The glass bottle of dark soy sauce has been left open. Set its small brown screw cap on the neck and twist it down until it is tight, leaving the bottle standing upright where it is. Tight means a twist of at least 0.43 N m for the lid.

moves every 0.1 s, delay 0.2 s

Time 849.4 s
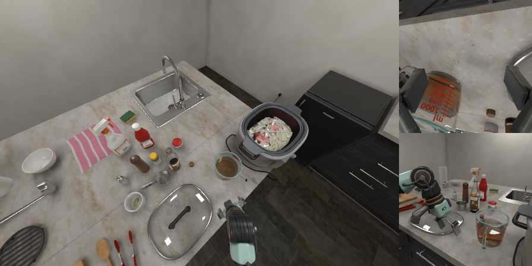C557 R537679263509594534415525454096e534642168

hold
B499499502
B497497509
B495495518
B492492527
B489489536
B486486544
B484484551
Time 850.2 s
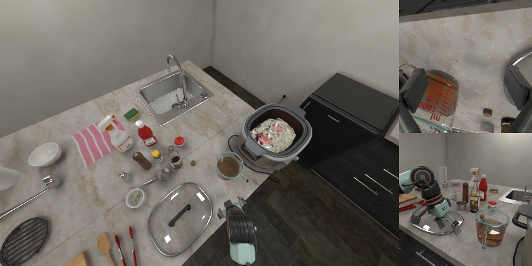C557 R537679263508594534415525453096e535642168

B482482559
B481480564
B479478571
B478477574
B477476578
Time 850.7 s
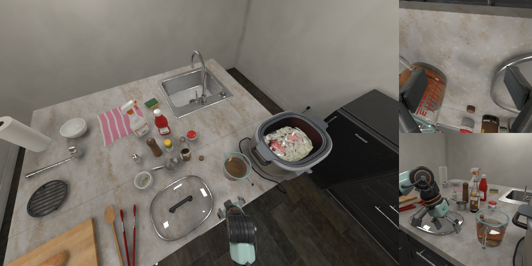C557 R535679265508594534416525452096e535642170

B476474583
B476474583
B476473584
B476473584
B475473584
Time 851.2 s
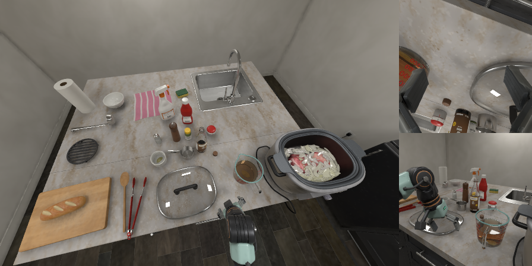C558 R536681263508594534417525451096e536643169

B476475580
B478477576
B479477573
B480479567
B481481563
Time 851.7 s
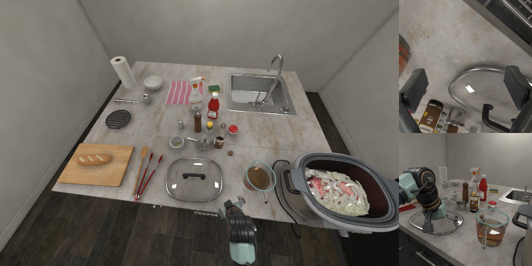C557 R537683262508594534416525451096e537645168

B483483557
B486485548
B488488539
B490490532
B493493524
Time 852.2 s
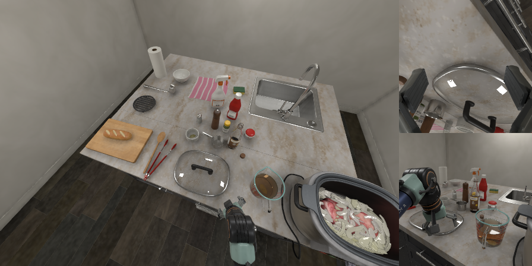C558 R536683261509594534415525454096e534645166

B496496515
hold
hold
R500500503500498500460 B500500500
R502499516498490499500
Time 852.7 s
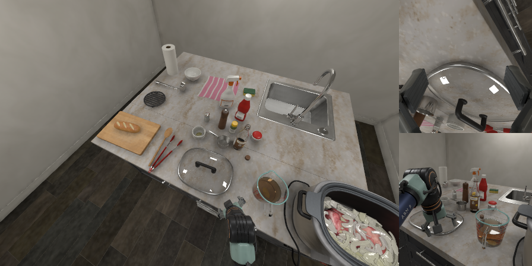C558 R537680260509594534415525454096e534642165

R504498531495480498500
R507496543493470495500
R511496546493464492500
R515496547493461490500
R518496546493459489500
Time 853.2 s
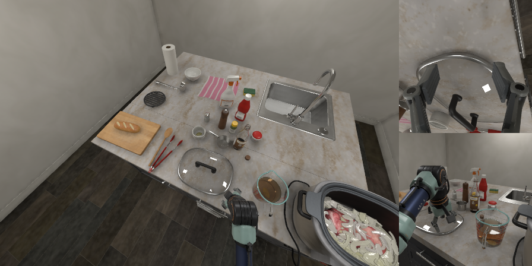C558 R539679271503595530431524431063e533645180

R521496543494459489500
R524496542494458490500
R526497539494458491500
R529497539494457492500
R531498537494457493500
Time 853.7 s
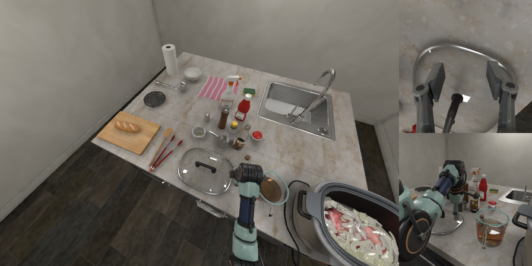C558 R545679295503598520500520402056e533645211

R533499537494457494500
R535501536493457495500
R535503535493459497500
R532507532493465499500
R525510525493475500500
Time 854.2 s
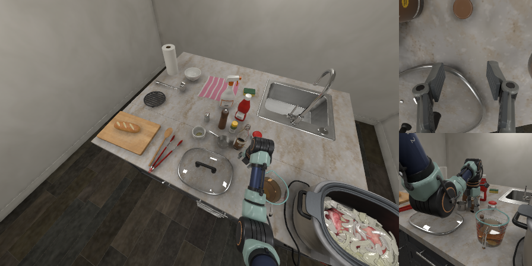C558 R561679315502600509571505430056e541635237

R514507514496486500500
R505502505
hold
hold
R500514501
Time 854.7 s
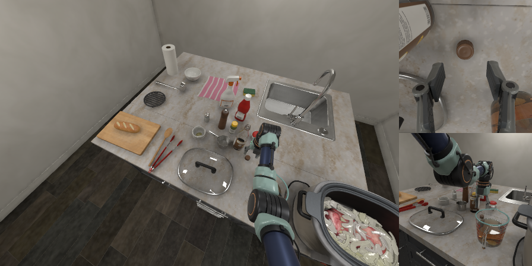C558 R572681326500600500593500463056e549620253

R500527501
R500529501
R500524502
R500519501
R500514501
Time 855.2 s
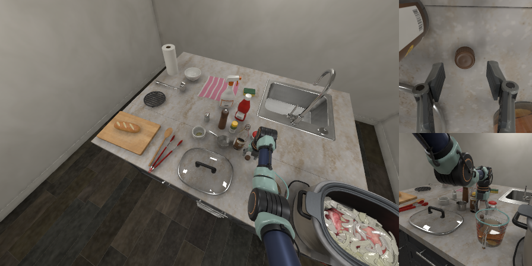C558 R576689326500600500593500463056e553618254

R500507501
hold
hold
hold
R500500500500499500460
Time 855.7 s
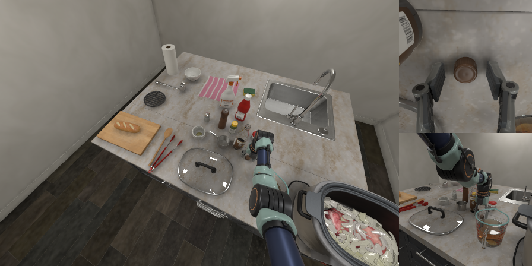C558 R572696326500600500593500463056e550617256

R500500500500499500460
R500500500500500500460
R500500500500500500460
R500500500500500500469
hold
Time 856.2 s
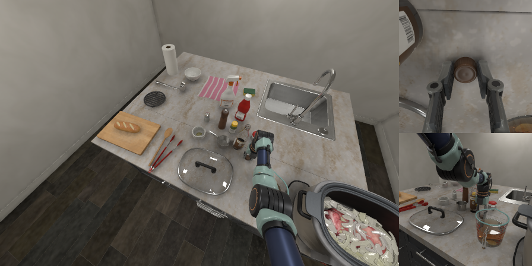C558 R572696326500600500593500463031e550617256

R500492500501493499500
R501477501502479498500
R502464502503466498500
R503457503503460498500
R503454504503457497500
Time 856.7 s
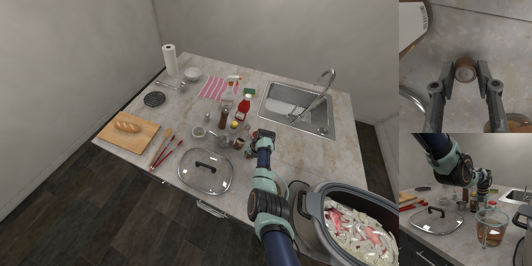C558 R576690326501600502597499476030e553618253

R503454506502457496500
R503456508501457496500
R503456510500456496500
R503456511500456495500
R502458512499456495500
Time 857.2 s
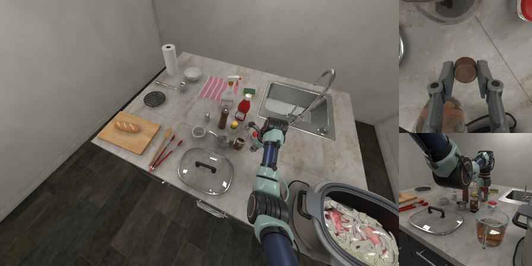C558 R574669329503600509587493550030e549622252

R501463512498457496500
R500463513498457496500
R498466513497457497500
R496470514497457497500
R494474514497456498500
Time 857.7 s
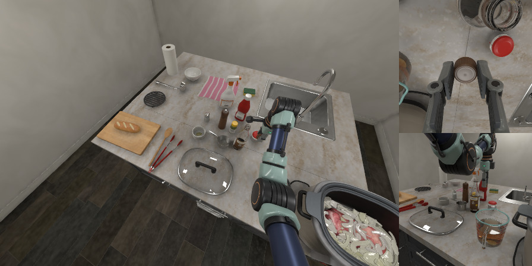C558 R575646336503600509517490598030e551612260

R490479513497457498500
R487483513497458498500
R482487513496457499500
R478494511496457499500
R473500510497457500500
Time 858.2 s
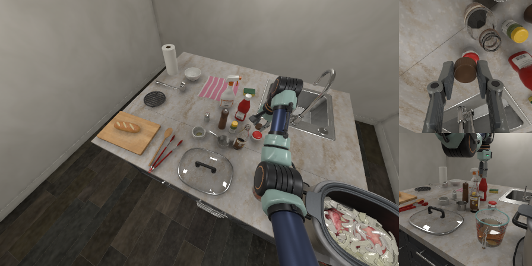C558 R570634343501600505442497581030e551599269

R477503506498467500500
R489502503499484500500
hold
hold
hold
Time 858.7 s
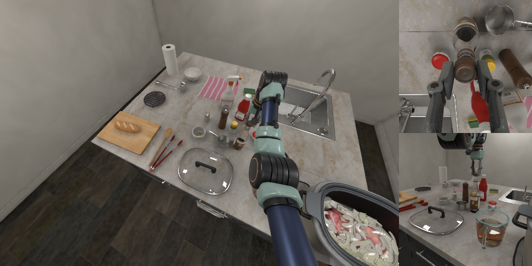C558 R560634347501600500408500539030e545592273

R500505501500500501500
R500509503
R500507502
hold
hold
hold
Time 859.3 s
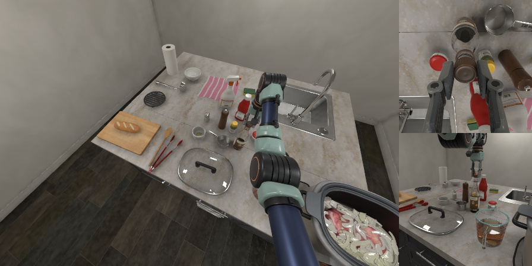C558 R560636347499600500408499539030e546591273

R501501500
R501503501499501500500
R500503501499508500500
R500503501500515499500
R500504499500518499500
R500503500500519500500
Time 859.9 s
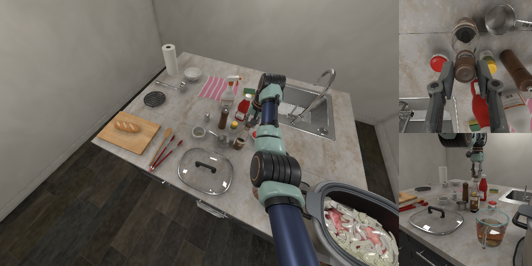C558 R560637348500600499410500543030e546590274

R500503500500519500500
R500503500500518500500
R500502500500511500500
hold
R500500500
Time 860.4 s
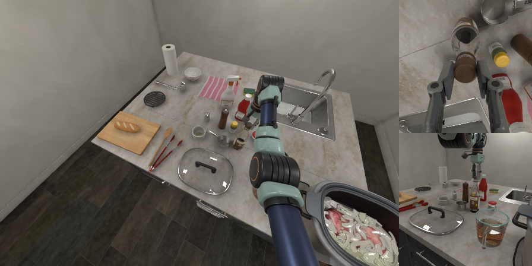C558 R560639347500600499427501569030e546591273

hold
hold
R500502500
R500505500
R500508499
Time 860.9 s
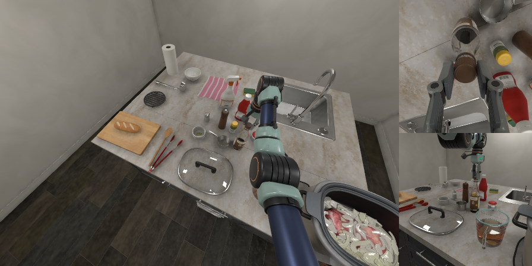C558 R560639347500600500432500573030e546591273

R499508498500504500500
R500506498500522500500
R500506498499542500500
R500506498499553500500
R499506498500556500500
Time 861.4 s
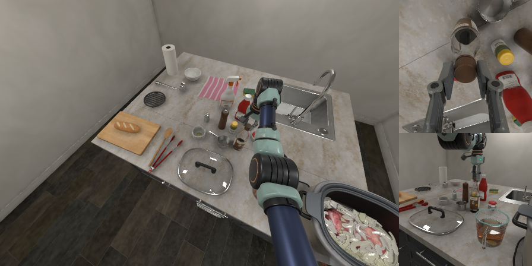C558 R560641347500600500442500581030e546592273

R499506498499555500500
R500506498499555500500
R500506498499555500500
R500506498499555500500
R499506498499556500500
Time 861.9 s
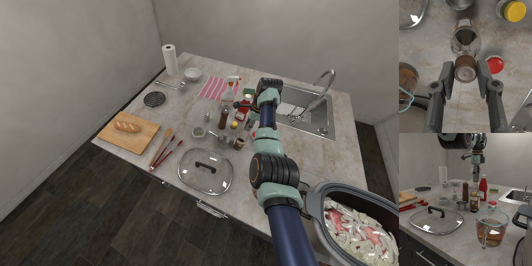C558 R560641347500600500535500594030e546592273

R499506498499555500500
R499506498499556500500
R500506498499555500500
R500506498499556500500
R499506498499556500500
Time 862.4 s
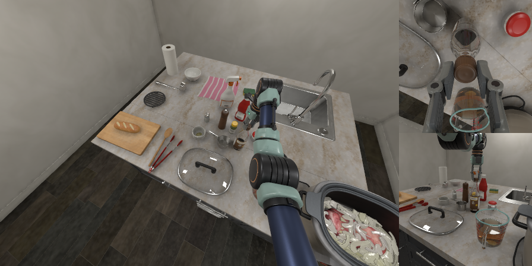C558 R560641347500600500598500522030e546592273

R499506498500555500500
R500506498500555501500
R500506498500555501500
R499506498500556500500
R499506498500556500500
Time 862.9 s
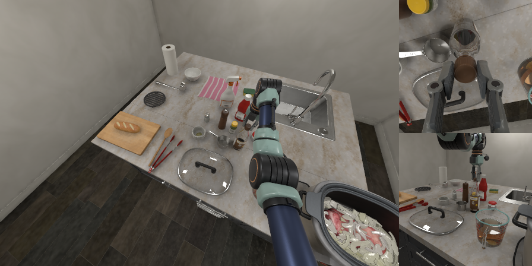C558 R560641347501600499571499430030e545592273

R500505498500552500500
R500503499500534501500
R500502500501514500500
R500501500
hold
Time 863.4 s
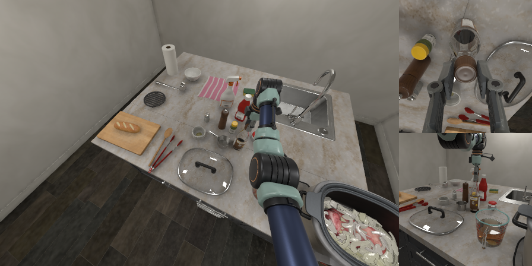C558 R560641347500600499491499400030e546592273

hold
R500501500500500500510
hold
hold
hold
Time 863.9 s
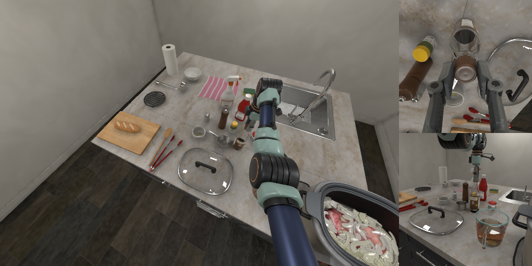C558 R564640347500600499489499401031e549590273

R500494500
R500483500
R500481501
R500490500
hold
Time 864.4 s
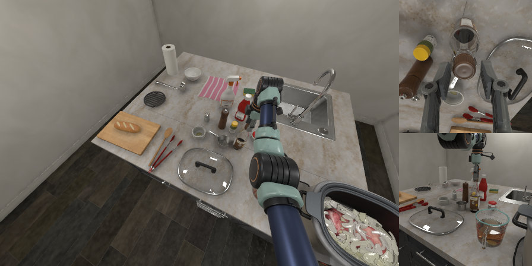C558 R564637347500600499489499401041e549590273

hold
hold
R500500501501479500472
R500501501501458500500
R500501501500448500500
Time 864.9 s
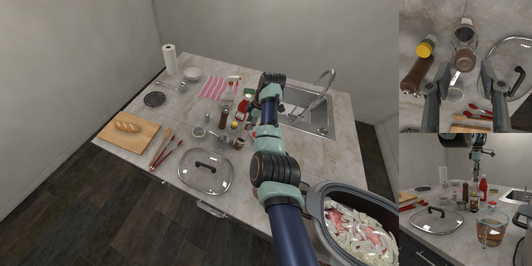C558 R560636347500600499492499400041e546591274

R500500501500448500500
R500500500500447500500
R500500499500446500500
R500500500500446500500
R500500501500447500500
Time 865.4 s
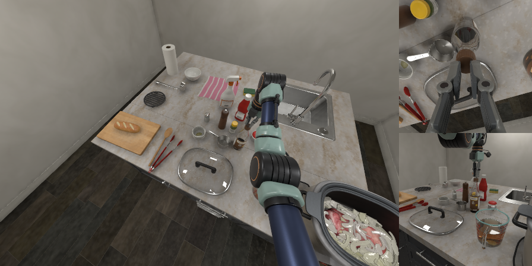C558 R560636347500600500576500435012e546591273

R500500500500448500500
R500500500500447500500
R500500500500447500500
R500500500500447499500
R500500500500448499500
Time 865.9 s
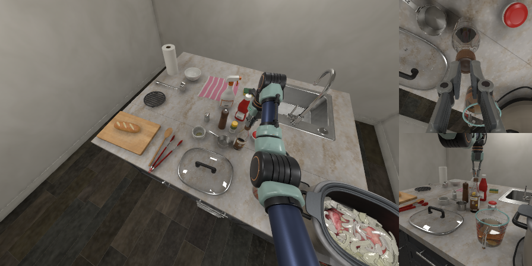C558 R560636348500600500599500516012e546591274

R500501500500451500500
R500503500500469500500
R500507499500488500500
R499509498
R500510497499502500500
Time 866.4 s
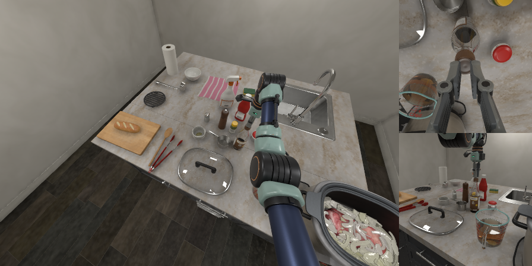C558 R560637348500600500552500585013e546591274

R500511497499514500500
R499514496499527500500
R499514495499534500500
R499514495499533500500
R499514495499521500500
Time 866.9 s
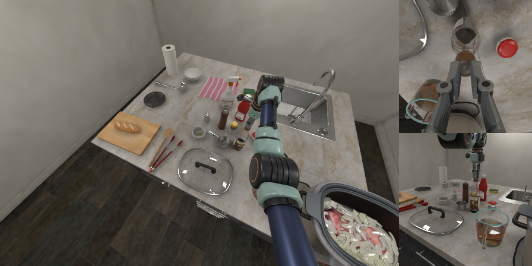C557 R560638347500600500571500570013e545592273

R499514495498510501500
hold
hold
R499517495499501500514
R499520494
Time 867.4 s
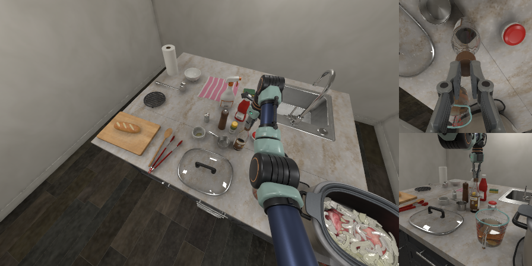C557 R560638347500600500586500551013e546592273

R499522493
R499522493
R499521493
R498523493
hold
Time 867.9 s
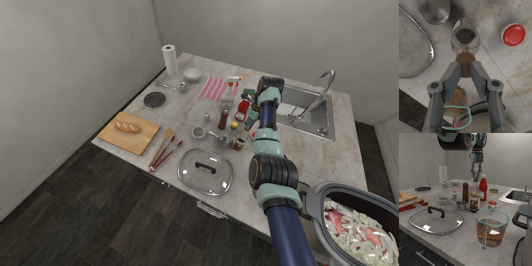C557 R560639347500600500586500551026e545593272

R498523493497501501495
hold
hold
hold
hold
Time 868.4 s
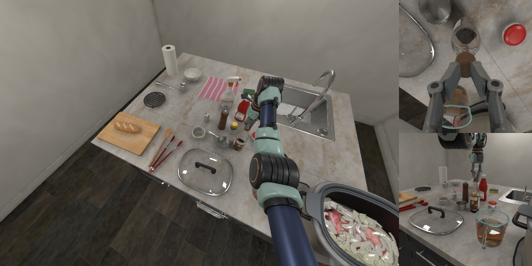C557 R560639347500600499586501551026e546592273

R498523493498526500500
R498523493498547500500
R499523492498537500500
R499523492498520500500
R499502497500500500500
R499502497
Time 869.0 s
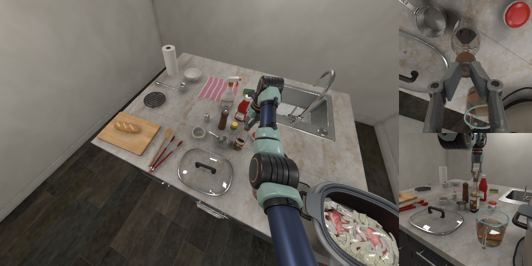C557 R560639347500600500599500512025e546593273

hold
hold
hold
R500504498499500500505
hold
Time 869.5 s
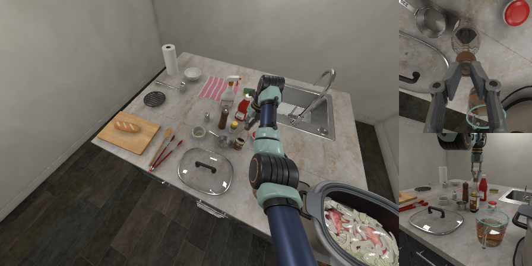C558 R564637347500600500599500512023e549591272

R500502498
R500497499499501500500
R500492499
R500492500
hold
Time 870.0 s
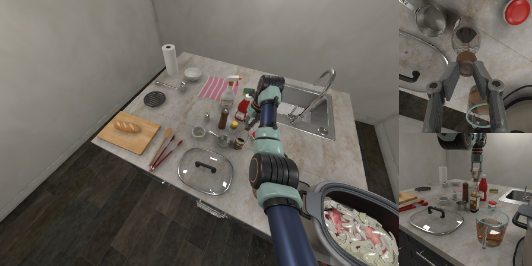C558 R564637347500600500599500512029e549590273

hold
hold
hold
hold
R500501501500488500509
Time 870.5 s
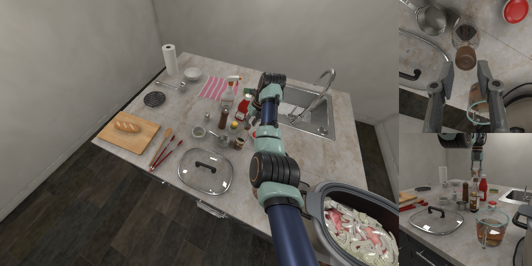C558 R564634347500600499599500511032e549590273

R499502501500477500500
R499501500500473500500
R500501500500474500500
R500500500500483500500
R500500500
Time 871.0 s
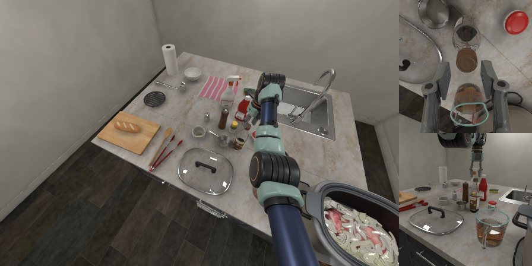C558 R560636347500600499593500537041e545591273

hold
hold
R500500500500500500472
hold
hold
hold
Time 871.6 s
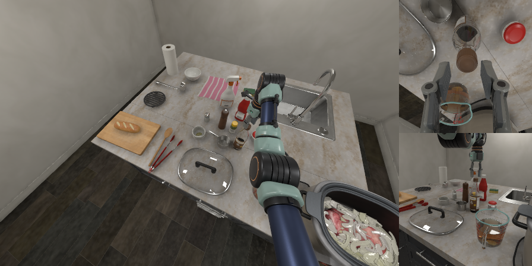C558 R560636347500600499586501551041e545591274

hold
hold
hold
hold
R500503500
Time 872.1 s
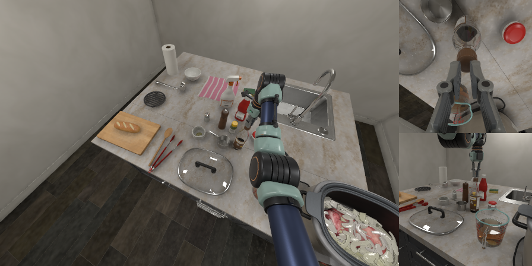C558 R560636347500600499586500551013e545591274

R501506501501500500500
R501509500
R500509499500500500500
R499511497
R499514495499500500500
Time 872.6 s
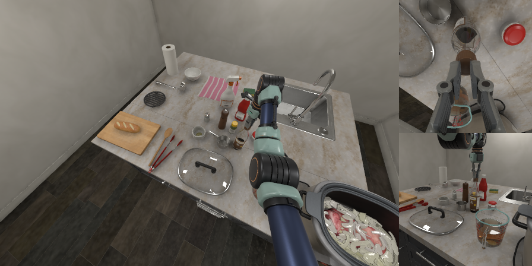C558 R560638347500600500586500551013e545592273

R499515495
hold
hold
R499518495498500501514
R499521494
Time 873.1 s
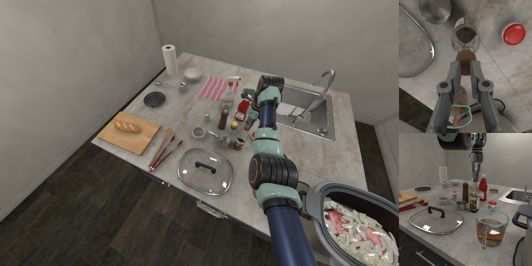C557 R560638347500600500586500551013e545593273

R499522494
R499523493
R499522493
hold
R499523493
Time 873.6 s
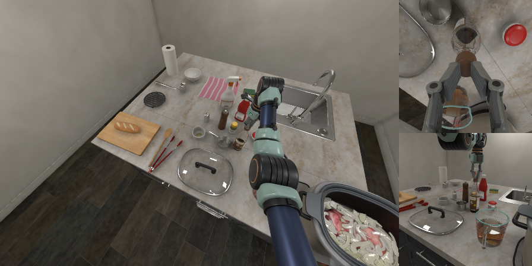C557 R560639347499600500586500551026e546593272

hold
R499523493498500500495
hold
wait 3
R499523493498525500500
R499523493498546499500
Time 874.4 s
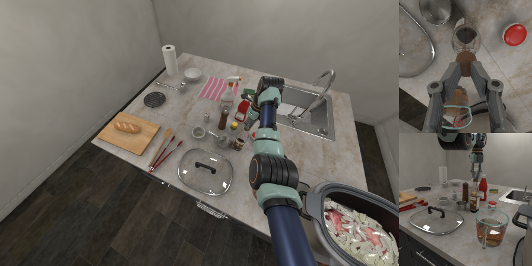C557 R560639347500600500586500551026e546593272

R499524492497537500500
R498524492497520501500
R498523492498529500500
R498523492498545500500
R499523492498536500500
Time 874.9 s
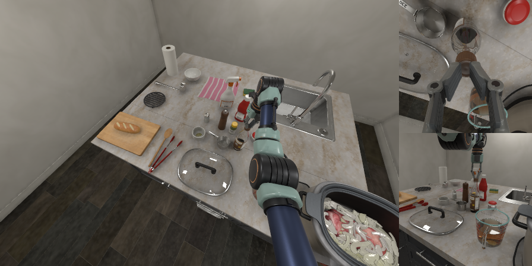C557 R560639347500600500600500508025e545593272

R499523492497520501500
R499523492497529500500
R499522492498545500500
R499523492498536500500
R499522493497519500500
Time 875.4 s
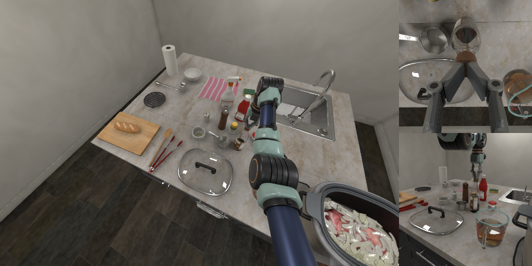C557 R560639347500600500588500453024e545593272

R499521493497529500500
R498519493498545500500
R498520492498536500500
R499520493498515500500
hold
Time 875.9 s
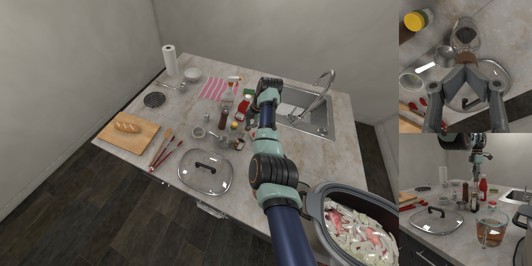C557 R560640347500600500543500410023e545593272

R499519493
hold
hold
R499521493498526500500
R499523493498547500500
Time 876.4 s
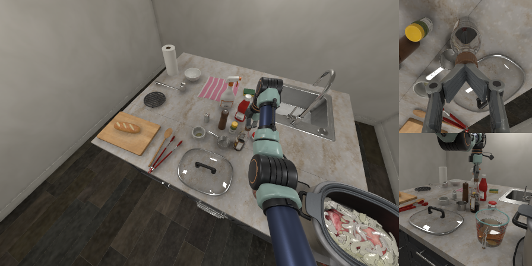C557 R560640347500600500532500405023e545594272

R499523493498538500500
R499523492498520501500
R499523492498529500490
R499523492498545500500
R498523492497536500500
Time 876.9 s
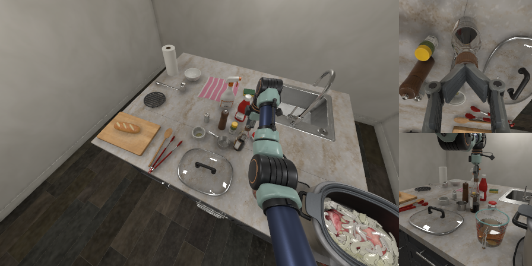C557 R560640347500600500485500401024e545594272

R498524492498520501500
R498524492498529500494
R498524492498545500500
R498523492498536500500
R499523492498520501500
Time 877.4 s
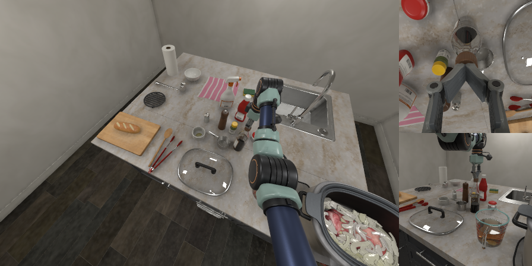C557 R560640347500600500434500425023e545593272

R499523492498529501500
R499523492497545500500
R499521493498536500500
R498519494498516500500
hold
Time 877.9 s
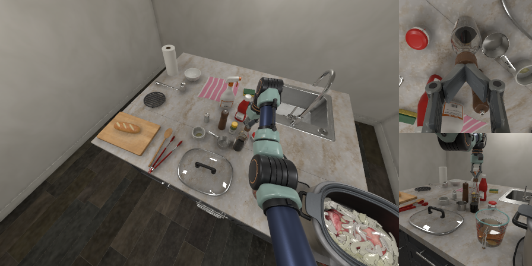C557 R560640347500600500402500478023e545593272

hold
R499507496500501500510
R500496499500501500503
R500490500
R501485502
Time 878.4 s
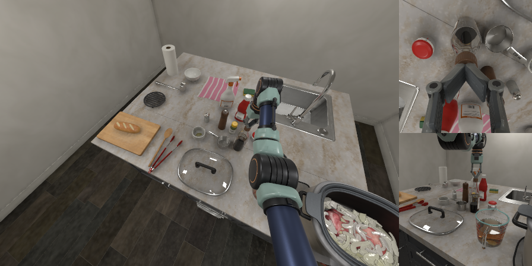C557 R560640347500600500400500491024e545593272

R500491500
hold
hold
hold
hold
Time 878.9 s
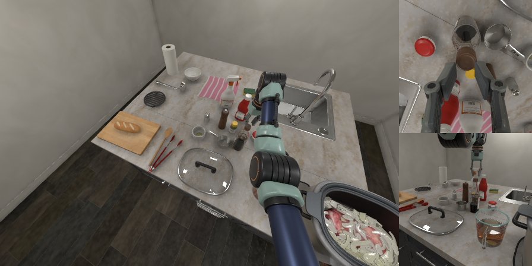C558 R564634347500600500400500492034e549589273

hold
hold
R500501499500478500505
R500502498500456501500
R500503498500447501500
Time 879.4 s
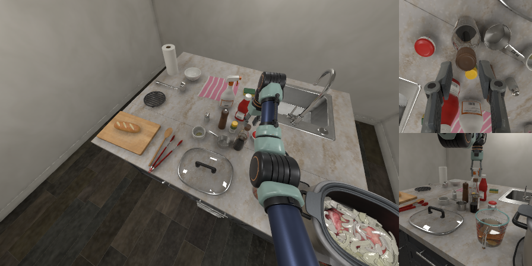C558 R560635347500600500400500492036e546591274

R500501500501445500500
R500500500501445500500
R500500500500446500500
R500501500500445500500
R500500500500446500500
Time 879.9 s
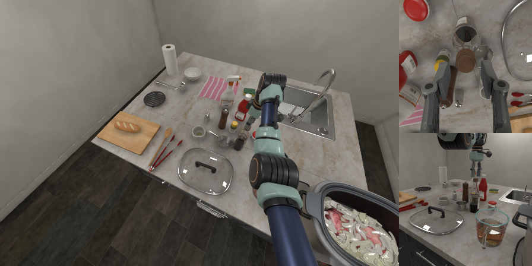C558 R560636347500600500445500417041e546592273

R500500500500446500500
R500500500500445500500
R500501500500445500500
R500501500500446500500
R500500500500445500500
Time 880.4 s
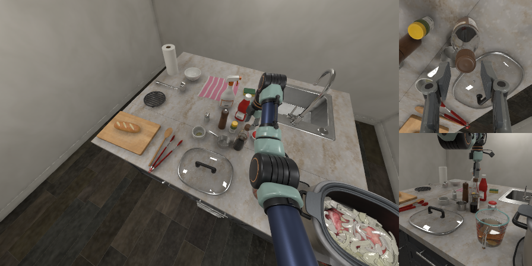C558 R560636347500600500540500408041e546592273

R500500500501445500500
R500500500501446500500
R500500500500445499500
R500500500500446499500
R500501500500449500500
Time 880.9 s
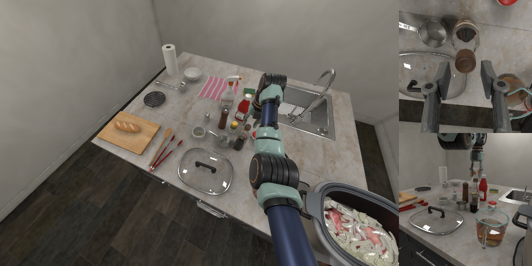C558 R560636347499600500599501484041e546593273

R500501500500468500500
hold
R500500500500498500500
R500500500
R500500500500500500472
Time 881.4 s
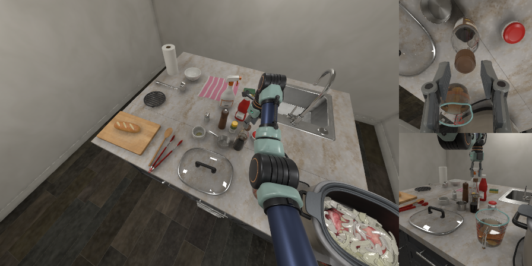C558 R560636347500600500586500550041e546592273

hold
hold
hold
hold
hold
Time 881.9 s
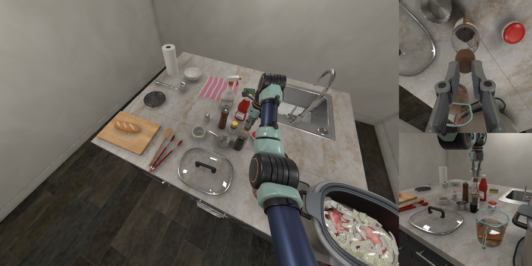C558 R560636347500600500586500551013e546592273

hold
R500504499
R500507499
R499510498499500500500
R499510497
R499511496
R499514495
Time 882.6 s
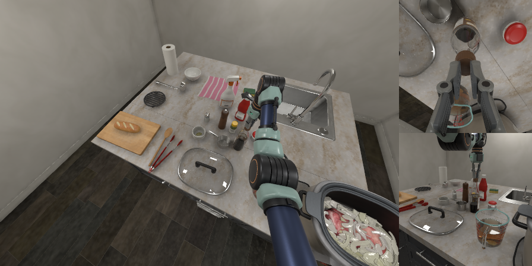C558 R560638346500600500586500550013e545593273

hold
R499514495498500501500
hold
hold
R499517495498500500514
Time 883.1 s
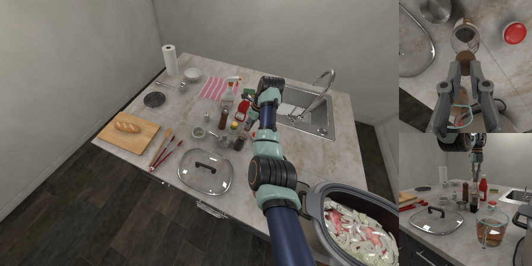C557 R560638346500600500586500550013e545594272

R499520494
R498522493
R498522493
R498521493
R498522493
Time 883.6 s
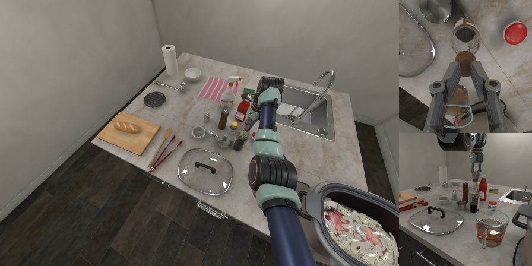C557 R560639346500600500586500550027e545594272

hold
hold
R498522493498525500495
R498522493498546500500
R499523492498537500500
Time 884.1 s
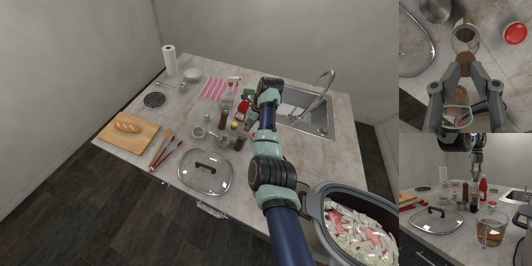C557 R560639346500600500586500550027e545595272

R499523492498519501500
R499523492498529501500
R498522492497545500500
R498522492497536500500
R498522493
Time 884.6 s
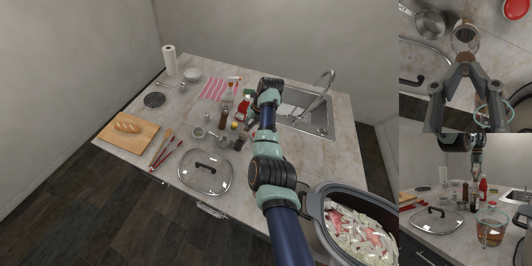C557 R560639346500600500600500495025e545595272

hold
hold
R499522493498526501500
R499522493498547500500
R499523493498538500500
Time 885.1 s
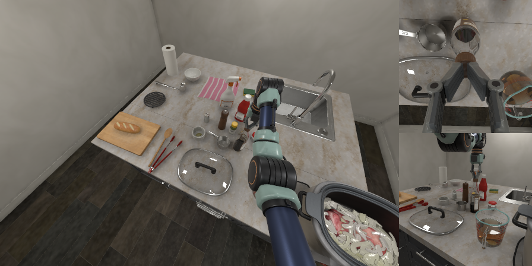C557 R560639346500600500594500465024e545595272

R499523492498521500500
R498522493498529500500
R498521493498545500500
R498520493498535500500
R499520493498519500500
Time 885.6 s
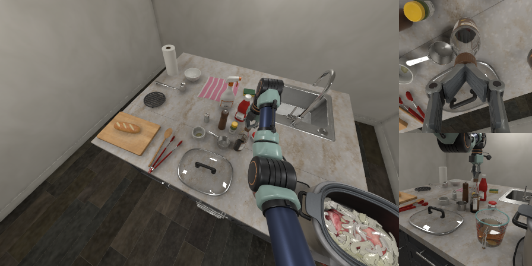C557 R560640346500600500558500418023e545595272

R499520493498529500500
R499521493498545500500
R499521493498536500500
R499521493498521500500
R499521493498529501500
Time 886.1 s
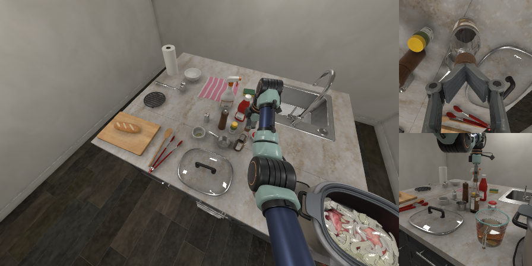C557 R560640346500600500500500400023e545595271

R499521493498545500500
R499521493498535500500
R498521493498518501500
R498521493498529501500
R498521493498545500500
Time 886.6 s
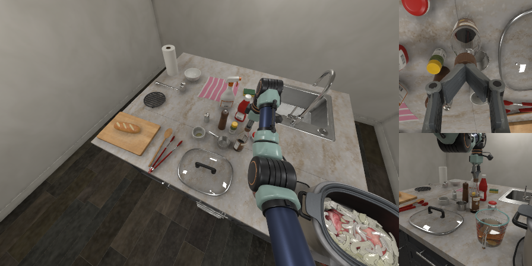C557 R560640346500600500447500415023e545595271

R498521493498536500500
R499521493498518500500
R499521494498529500500
R499521494498545500500
R499519494498535500500
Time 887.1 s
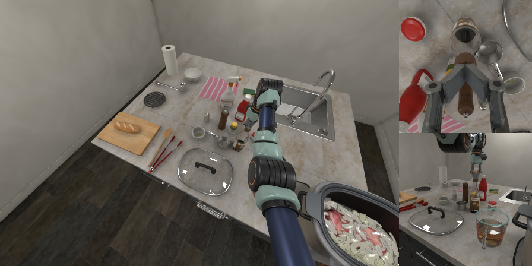C557 R560640346500600500413500450023e545595271

R499517494498514500500
hold
hold
R499505497500501501510
R500495499500502500503
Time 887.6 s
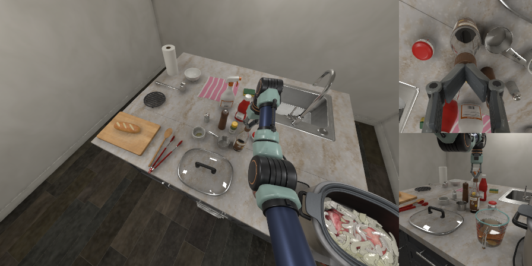C557 R560640346500600499400500491023e545594272

R500489501500501500500
R500487501
R500491500
hold
hold
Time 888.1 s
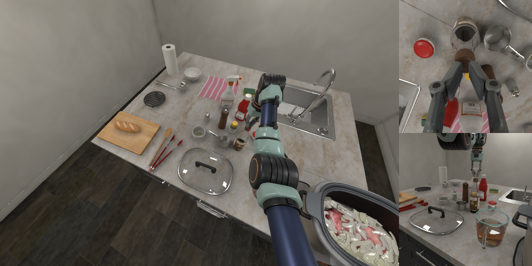C558 R564634346500600500400500492025e549591273

hold
hold
hold
R500495497508500498540
R500488493515500497540
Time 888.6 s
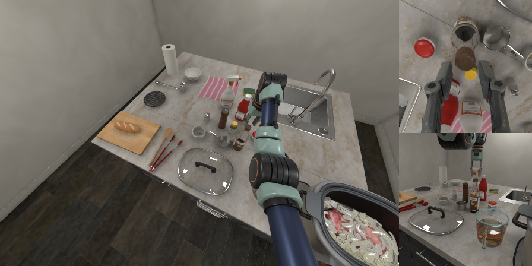C558 R564633346500600500400500492036e549591273

R499487488518500497540
R498486489518501497540
R496485485517500496540
R495485483515500497529
R497491487509500498500
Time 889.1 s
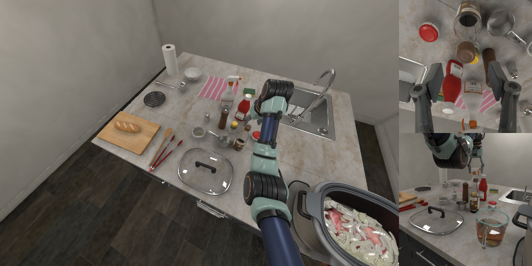C558 R559629343504597524400506493067e544610263

R499497495
hold
hold
R500501500500500500500
hold
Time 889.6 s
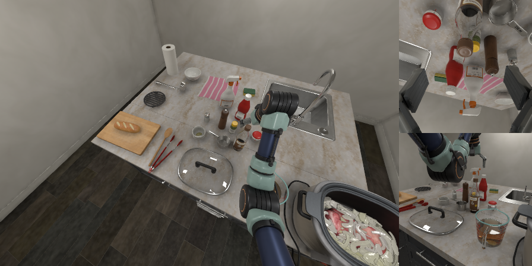C558 R558625338508592537401510494096e542618257

hold
hold
hold
hold
hold
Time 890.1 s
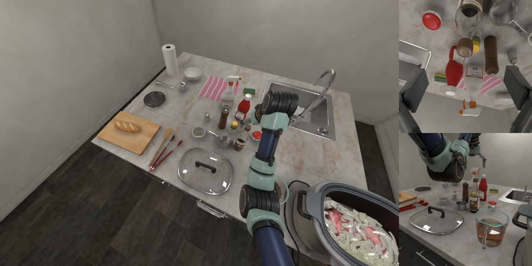C558 R558625338508592537401510494096e542618257

hold
hold
hold
hold
hold
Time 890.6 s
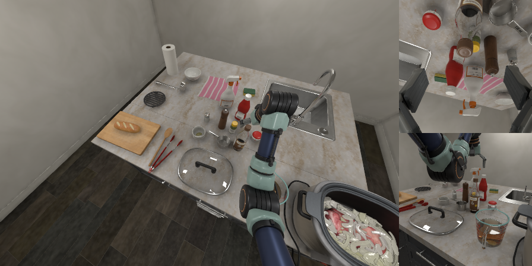C558 R558625338508592537401510494096e542618257

done
